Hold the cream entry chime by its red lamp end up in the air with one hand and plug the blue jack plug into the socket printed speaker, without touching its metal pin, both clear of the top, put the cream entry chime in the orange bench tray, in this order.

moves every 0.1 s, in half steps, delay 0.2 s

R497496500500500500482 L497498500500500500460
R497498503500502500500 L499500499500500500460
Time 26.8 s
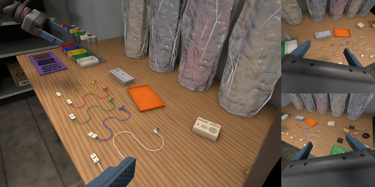C534 R512538271535552578593488466110e465584130 L426552419579558520521506402110e280592398

R500502508500504500500 L502502496500502500460
R505508517500510503500 L507506493500504500460
R509512527500514503500 L513510491500506503470
R514518539501520504500 L520516487500508503500
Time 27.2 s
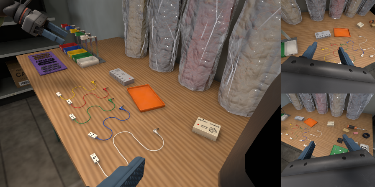C534 R512539272537552577592489464092e465584131 L427553418579558520520506402062e280593398

R518526549500526506500 L526520481498510504500
R522532556498532507500 L532524476498512504500
R526534563500536508500 L536526474500514506500
R526536566500538508500 L536528474500514506500
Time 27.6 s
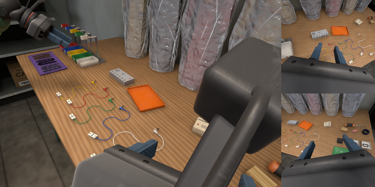C534 R516544281547554570586492449092e470586139 L432557415579560514514506401040e283593398

R523536566500538508500 L536528474498514504500
R523536566500538508500 L536530471498514504500
R522536564500536508500 L535528473501514504500
R523538566501538507500 L536528471500516506500
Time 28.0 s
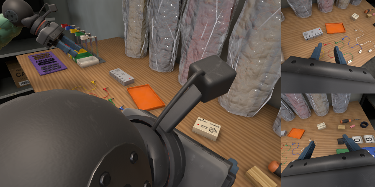C534 R522553295560558555569497428092e475593161 L441564410577563506503506400040e290594397

R523538566500538508500e512512604 L538528473500516506500
R521536566500536508500e543462572 L536528474498514504500
R522536564500536508500e568418549 L536528471498514504500
R525538562500538508500e569408550 L536528471500514506500
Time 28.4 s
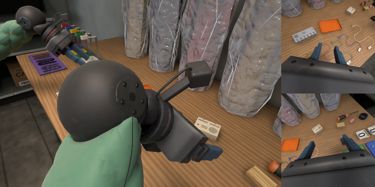C534 R528562309569562537547501412092e477599183 L449571404575567498492506401040e297595397

R525538562500538508500e556420568 L538528473500514506500
R522538562500536508500e537442583 L538530473500514506500
R521538566501536510500e525456597 L536530474500514506500
R519536564501536510500e518460601 L535528473498514504500
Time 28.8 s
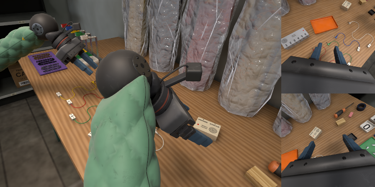C534 R534571323573566517521503402092e490582194 L457578398571569490481505402040e304595395

R519536564501538510500e514458602 L535528473498514504500
R518536563500536508500e508456605 L536526471500514506500
R518536566500536508500e504454609 L539528472500516506500
R519536564501536510500e499454610 L536528474500514506500
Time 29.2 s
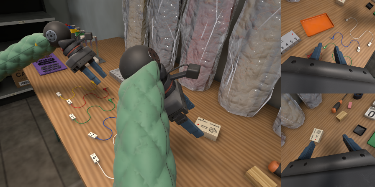C534 R539579337570571498493504400092e495572213 L465585393567572482471503404040e312596394

R519536567501538510500e492452617 L538528473500514506500
R516534561500534508500e487452611 L533526474500514503500
R512530557500532508500e482450610 L532524476500514503500
R511524547501528507500e480456596 L525520482500510503500
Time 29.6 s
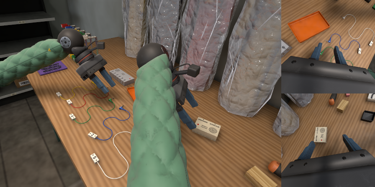C534 R544588351562576479466502406092e496562234 L474591387561575475461501408040e321595392

R509520538503522506500e479464583 L522514482500508503500
R506514527501516504500e479472569 L515510486500506503500
R504508519500510503500e481480553 L510504490
R500500511e486488541 L504502493501502501500
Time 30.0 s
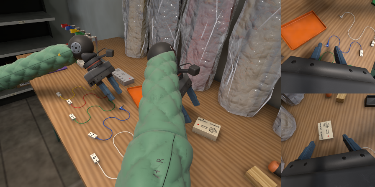C534 R546594360553578468449500414092e493552251 L479596383558576470454500411040e328595389

hold
R499496499 L499496499500500500500
hold
R499498499
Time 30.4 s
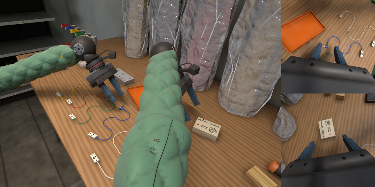C534 R547595362552579466446499416092e492548256 L480597382557577470453500412040e330595389

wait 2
R497494497 L497494500
hold
L499494499
hold
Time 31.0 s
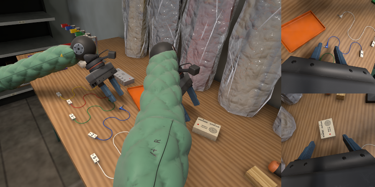C534 R547595362552579466446499416092e492549256 L480597383557577470453500412040e330595389

hold
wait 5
R500500497500502500492 L500502497500500500475
R504506496e492492518 L506508495
R507516493500500500500e497484514 L512516492
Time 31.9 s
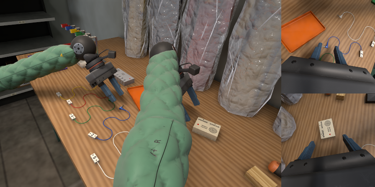C534 R547595362552579466446499416092e492549256 L480597382557577470453500412040e330595389

R513522491e498480513 L516522488
R516528488e495488513 L516526488
R517530486e492500515 L516530488
R514528489501498501500 L513526491
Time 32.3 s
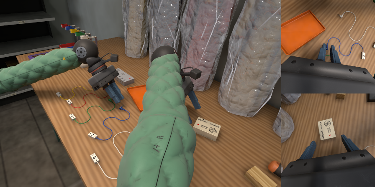C534 R549599361552579466446499416084e494545255 L483600381557577470453500412015e331596388

R510524490 L509520492
R507514493 L504510496
R506508495 L501508499
R502504496 L500504500
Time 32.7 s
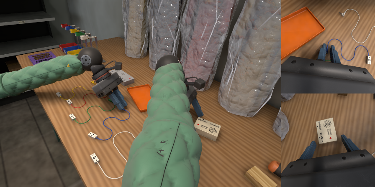C534 R552605359551579467446499416084e494545254 L486606379557577469453500412015e333597385

R500502497
L499498499
hold
hold
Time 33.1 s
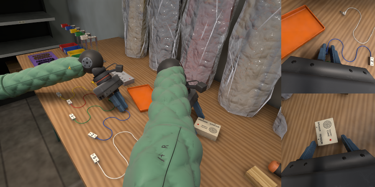C534 R554607358552579467447499415084e494546254 L487608379557577470453500412015e333598385

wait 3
R496494498
L497496500
hold
L497496500
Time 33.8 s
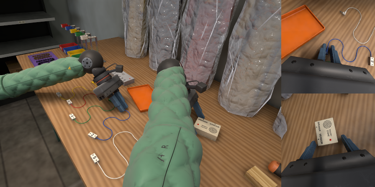C534 R553607358551579467447499415084e494546254 L487608379557577470453500412015e333598385

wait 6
R499496501501500499488 L500498500
R499496501501500499460 L503498500500502500485
R499496501500500500460
R499498499500500500460
R497496500500500500460
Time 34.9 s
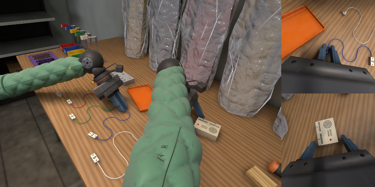C534 R554607358552579467447500415081e494546254 L487608379556577469452500412015e334598385

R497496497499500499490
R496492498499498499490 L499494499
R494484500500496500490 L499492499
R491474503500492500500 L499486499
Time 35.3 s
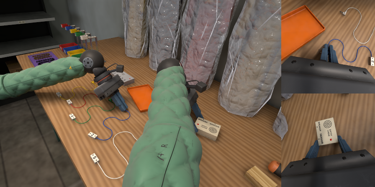C534 R554607359552579467447500415060e494546254 L487608379556577469452500412005e334598385

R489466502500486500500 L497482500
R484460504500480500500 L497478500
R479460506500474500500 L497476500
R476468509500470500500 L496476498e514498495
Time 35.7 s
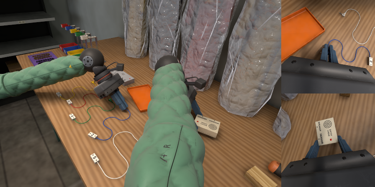C534 R552603359554579470452500412060e495544251 L487606379556577469452500412005e334597385

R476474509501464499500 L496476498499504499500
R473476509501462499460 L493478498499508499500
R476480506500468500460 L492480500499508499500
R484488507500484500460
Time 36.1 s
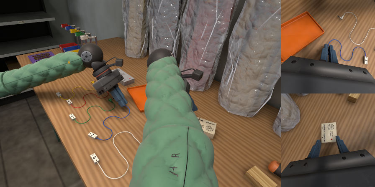C534 R548597361560579483472500404050e499541244 L487602379556576468451500413005e335596385

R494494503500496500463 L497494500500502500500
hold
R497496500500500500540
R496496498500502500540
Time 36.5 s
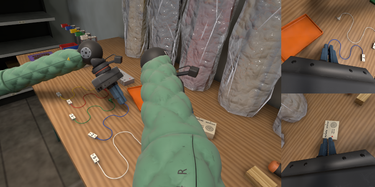C534 R545594362562578492486500401000e500540240 L486600379555576466448500415005e335595386

R496496498500508500540
R496498501500516500540
R496500504500524500540
R494500503500530500528 L497498500
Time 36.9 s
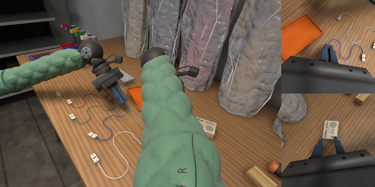C534 R545595362561578490484500401044e500540241 L486600379555576466448500415005e335595386

R494500503500532500500
R494500503500528500500
R494500503500520500500
hold
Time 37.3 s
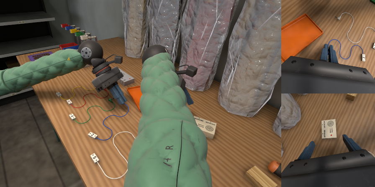C534 R545595363558579478465500406092e497541248 L486600379555576466448500415005e335595386

R497496497500504500500 L499496499
hold
hold
hold
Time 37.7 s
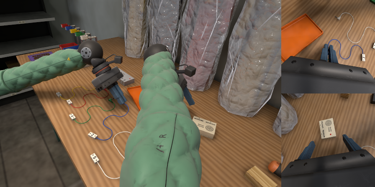C534 R544596363555579473456500410092e496542252 L486600379555576466448500415005e335595386

hold
R497496500
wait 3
R503502497500500500492
R506510495
R512522492
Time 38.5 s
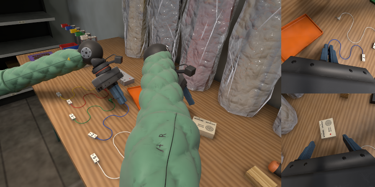C534 R544596363555579473456500410092e496542252 L486600379555576466448500415005e335595386

R516528491499502499500
R519534488
R519532488500502500500
R516526488
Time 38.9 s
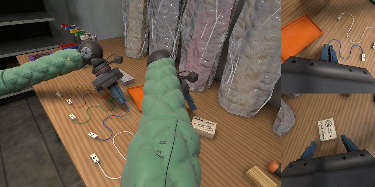C534 R547601362555578472455500411084e495544252 L486600379555576466448500415005e335595386

R512516492
R504510496
R500504497
R499500499
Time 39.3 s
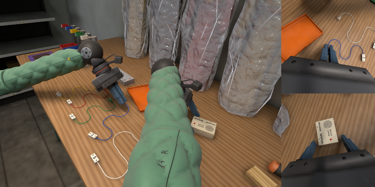C534 R551607360555579472454500411084e495546251 L486600379555576466448500415005e335595386

hold
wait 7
R499496499500500500460
R499496499500500500460
R499496499500500500460
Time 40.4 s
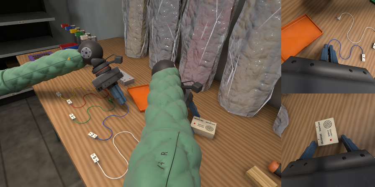C534 R551608360555579472455500411084e495547251 L486600379555576466448500415005e335595386

R497496500500500500460
R496496498500500500490
R496496498500500500490
R497494500500500500490
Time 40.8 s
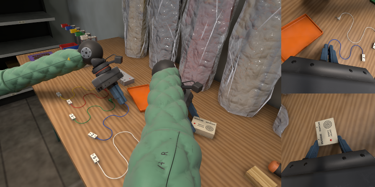C534 R551608360555579472455500411060e495547251 L486600379555576466448500415005e335595386

R497488500500498500500
R493478501501494499500
R490470501501490499500
R487464504500484500500
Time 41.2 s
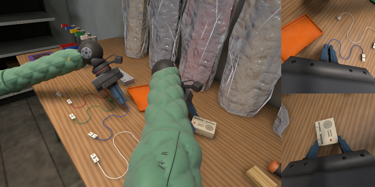C534 R551607360555579472456500410060e495546251 L486600379555576466448500415005e335595386

R483460505500476500500
R479460506500470500500 L497496500
R474468508500466500500 L496494498500502500500
R473474509500464500500 L493492498499506499500
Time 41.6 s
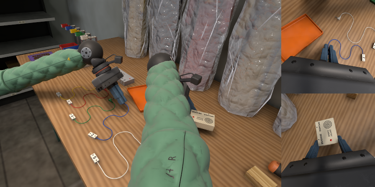C534 R548600361559579481469500405060e498543246 L486600379555576466448500415005e335595386

R473476512501464499500 L492490500499510499500
R471476510501462499500 L487488501499514499500
R470476512501462499500 L486484500499518499500
R469476510500462500500 L483482499497518497500
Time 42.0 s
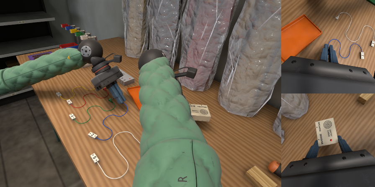C534 R543595363562578497494501400060e501541239 L485599379554575463443499418005e335595387

R467476512500462500500 L483482499497518497500
R469478510501462499500 L483484499497518497500
R469482510501460499500 L483484499497520497500
R469486510500460500500e505496479 L483484499499520499500
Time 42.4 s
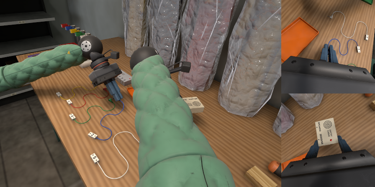C534 R537591365561578514522501402060e503538232 L482596379550574455433499426005e334593389

R467490512500462500500e503496483 L483482499499520499500
R466492510500462500500e503498483 L484482501499518499500
R466496507501462499500e502506484 L484484501497518497500
R467496509501462499500e502504484 L483484499496518498500
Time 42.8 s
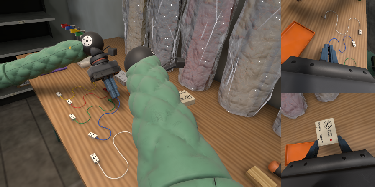C534 R530589368554578531549501413060e505536225 L479593379544573447423499436005e335591390

R467496509501462501500 L483484499497518500500
R466496510500462500500 L482484501499518499500
R463496510501462499500 L482482501499520499500
R464496509501462499500 L483484502499518499500
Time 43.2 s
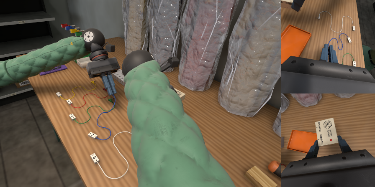C534 R524589370544578545571501430060e506535219 L476590379537571440416499446005e336589391

R466496507501462501500 L484484501497518497500
R464496506500462500500 L487486498497516497500
R463496507501460499500e500498500 L490488498499514499500
R463494507501460499500e500498503 L497490497500510500500
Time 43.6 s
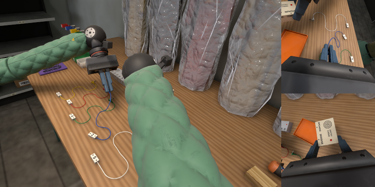C534 R517589372530577556588501452060e506535215 L473587379530570435409500458005e337586392

R464494506500462500500e500498506 L502492496
R463496504500462500500e500500508 L507496493500502500500
R463496504500462500500 L510496493
R463496504501462501500 L510496493
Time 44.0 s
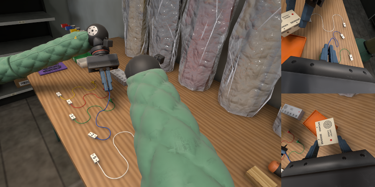C534 R509589373513577562598501479060e507534213 L473586379526570433407500463005e339585392

R462496506501462501500 L509496495
R463496504501462499500 L509496495
R463494504501462499500 L511496495
R467496503501464499500 L510498493
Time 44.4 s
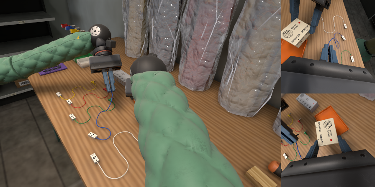C534 R502589374495577564600501506060e507534213 L476586377526569433407500464005e342584391

R470496503500468500500 L509498495
R476496501500476500500 L506496495
R482496501500484500500 L503496497
R489498500500490500500 L500496497
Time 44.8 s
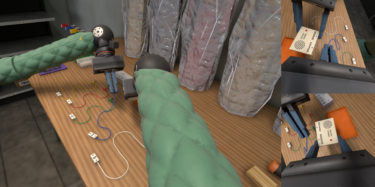C534 R496588375480576561595500531060e506536215 L478586376526569433407500464005e344584391

R493496501
hold
hold
hold
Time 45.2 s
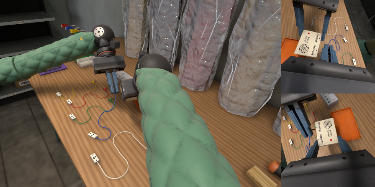C534 R494589375476576560593500536060e506537216 L479586376526570433407500464005e345583390

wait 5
L500498500
L501498501
L501496501
L501496501
L501496501
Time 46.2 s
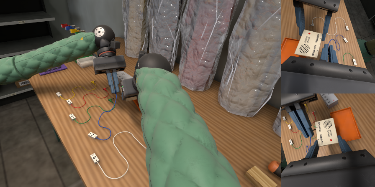C534 R494589375476576560593500536060e506537216 L479586376526569433407500464005e345583390

L501496501
L501496501
L501498501
L501496501
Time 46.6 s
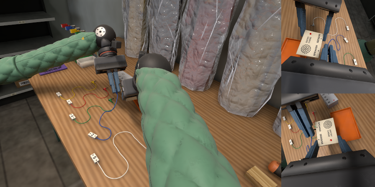C534 R494589375476576560593500536060e506537216 L480586376526569433407500464005e346583390

L501496501
L501496501
hold
hold
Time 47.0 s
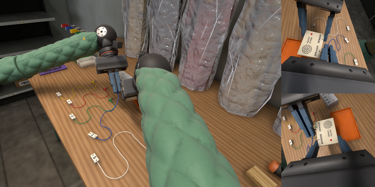C534 R495589375477576560593500536060e506537216 L481586377526569433407500464005e347582390

hold
L500496500
L503496503
L506496503
L506498503
L504498502
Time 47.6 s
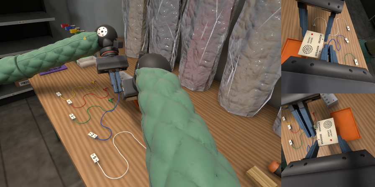C534 R495589375477576560593500536060e506537216 L482586377526569433407500464005e347582390

L503498503
L501496501
hold
hold
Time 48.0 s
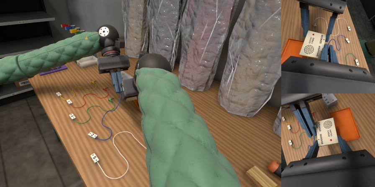C534 R495589375477576560594500535060e506537216 L483586377526569433407499464005e349581390

L497498500
L493498498500500497510
L493498498500500497507
hold
L500496500500498500500
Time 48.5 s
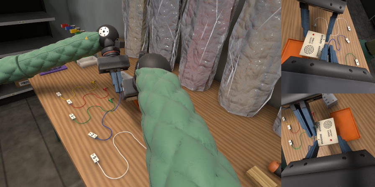C534 R495589375477576560593500536060e506537216 L482586377526569433407500464005e348582390

L500496500
L497494500
L494490503
L493484504e513498493
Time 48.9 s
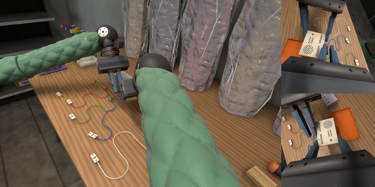C534 R495589375477576560593500536060e506537216 L482586377526569433407500464011e348582390

L493480504
L493482501
L490486501
L480492499
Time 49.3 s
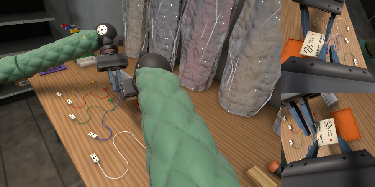C534 R494588375476576560593500536060e506537216 L481584377526569433407500464012e348582390

L473496498
L473506498500502500500
L476514498
L482524498
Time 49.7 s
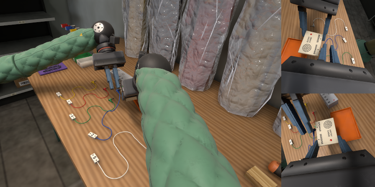C534 R494589375476576560593500536060e506537216 L478583377527569433407500463012e345583391

L490524501
L498516504500502500500
L504506504
L507500504
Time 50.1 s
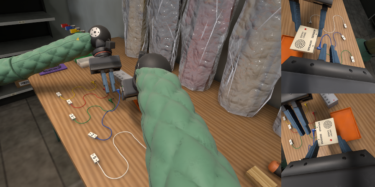C534 R494589375476576560593500536060e506537216 L475588377526569433407500464012e341585391

L507496504
L508494506
L510496505
L510496505
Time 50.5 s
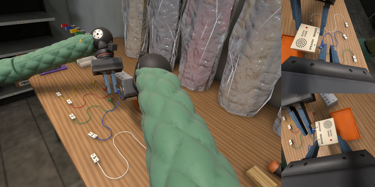C534 R495589375477576560593500536060e506537216 L476589378525569432406500465011e343584391

L508496506
L508496506
L507496504
hold
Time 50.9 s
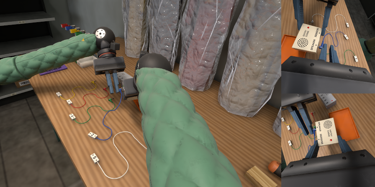C534 R495588376478576561594500534060e506536215 L478589379525569432406500466011e345583390

hold
hold
L497496503
L493494501
L483488505
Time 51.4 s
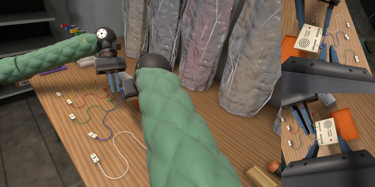C534 R496588376478576561594500534060e506536215 L479589379524569432406499466010e346583390

R494500500 L474480510
R503504509 L465470522500496500500
R512504522 L462464524500492500540
R526510539499498499500 L459464530499484499540e470504512
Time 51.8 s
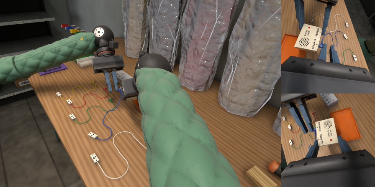C534 R495589375476576560593500536060e506537216 L476587381525569433406500465012e343583392

R535516552497498497500 L461468528499478499540e464510509
R540524561 L462476527499472499540e456516508
R542528559497500497500 L468482522499468499540
R535528549 L468488519499464499540
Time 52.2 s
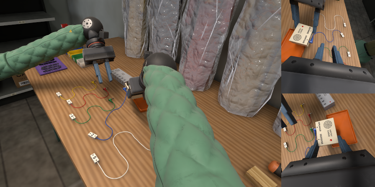C534 R500591383476577559593500538060e505538224 L469581386532569435410500455037e334584395

R523522536499500499500 L468488516501462499534
R515518519 L466490516500462500500
R507510510 L468488516499464499500
R504506502 L468490516499462499500
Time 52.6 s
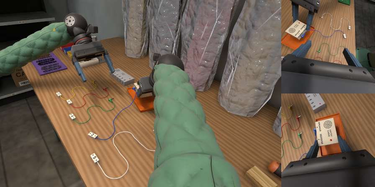C534 R508598394476578557592500538060e501542237 L462578391548569446425501434110e321588397

R500500500 L470490517499462499500
L468490519500462500500e459518494
L467490517500462500500
R499496499 L465490519500462497500
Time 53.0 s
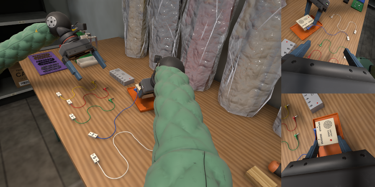C534 R509600395476579557593500538060e500543239 L456577395562568460446500416110e308591398

L465490519500464497500
L465492519500464500500
L467490517500462500500
L467490517500462500500
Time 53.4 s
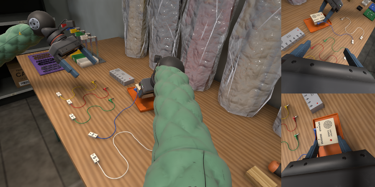C534 R509600395476579557593500538060e500543239 L449575399571567479471501404110e298594397

L465490519500462500500
L465490519501464499500
L465490519500464497500
L468492516499468499500e492518486
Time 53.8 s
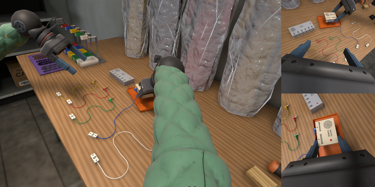C534 R509600395476579557593500538060e500543239 L442574403574567499498500400110e290595396

L476492512500474500500
L481496506501482501500
L487494504500488500500
L493494501500494500500
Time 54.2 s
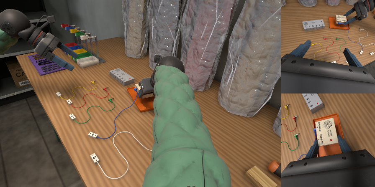C534 R509600395477579557593500538060e500543239 L435572407573567515521500402110e286598394

hold
hold
hold
hold
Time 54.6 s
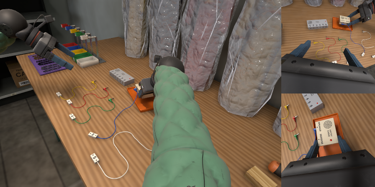C534 R509600395476579557593500538060e500543239 L434572408572567520526500404110e285598394

hold
R502496496 L502498496
hold
L502496496
L500496497
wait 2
R499500499
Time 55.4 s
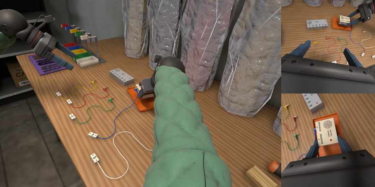C534 R509600395476579557593500538060e500543239 L434572408572567520526500404110e286598394

R500506497
R500516497
R501520499e489516521
R501520499e489514521
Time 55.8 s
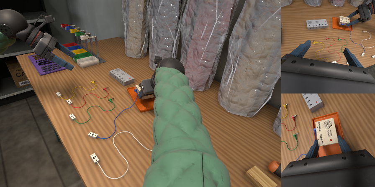C534 R509601395476579557593500538060e500543239 L434572408572567520526500403110e286598394

R501514499
R500508497
R497504497
hold
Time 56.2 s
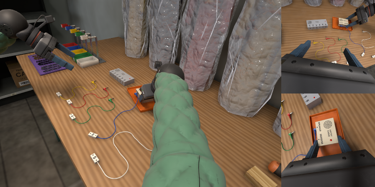C534 R510606395476579557593500538060e499545240 L434572408572567520526500404110e286598394

hold
hold
R500498497500498500510
hold
hold
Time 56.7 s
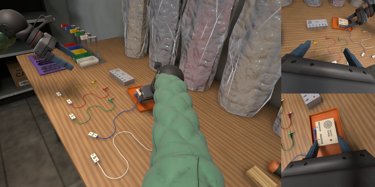C534 R509606395476579557593500538060e499545240 L434572408572567520526500404110e286598394

hold
R500492497
R499486496
R500474492
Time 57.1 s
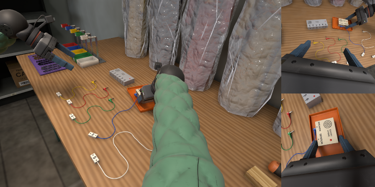C534 R510607395476579557592500539070e499546240 L434572408572567520526500403110e286598394

R505460487
R508446482
R509438475
R511428468500500500540
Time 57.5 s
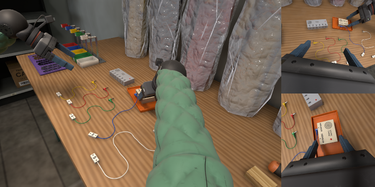C534 R510601394476578557592500539070e500543238 L434572408572567520526500403110e286598394

R512424464
R517416460
R517414460
R516418458
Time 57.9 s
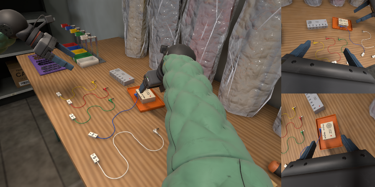C534 R513586387476579557592500539095e503537231 L434572408572567520526500403110e286598394

R513422461500500500500
R511440468e506476492
R508456479
R505476487
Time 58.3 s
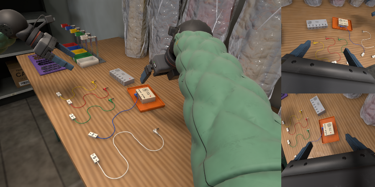C534 R516570379476579557592500538110e506530223 L434572408572567520526500403110e286598394

R500488494
hold
hold
hold
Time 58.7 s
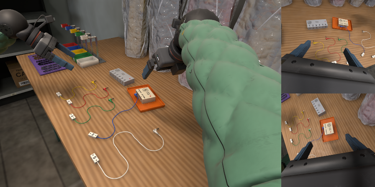C534 R517566377476579557592500538110e507526220 L434572408572567520526500403110e286599394

hold
R497496500
hold
hold
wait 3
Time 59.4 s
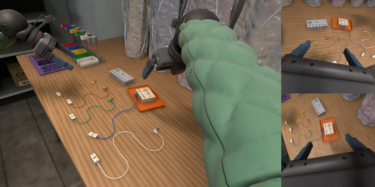C534 R517566377476579557592500538110e507526220 L434572408572567520526500404110e286599394

hold
hold
hold
hold
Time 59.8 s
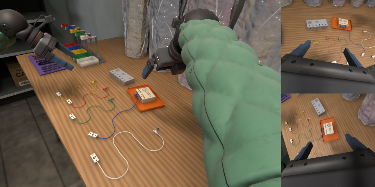C534 R517566377476579557592500538110e507526220 L434572408572567520526500404110e286599394

hold
hold
hold
hold
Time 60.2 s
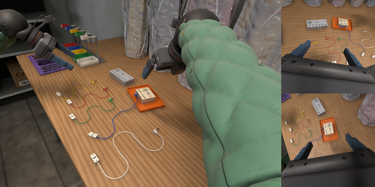C534 R517566377476579557592500538110e507526220 L434572408572567520526500404110e286599394

done
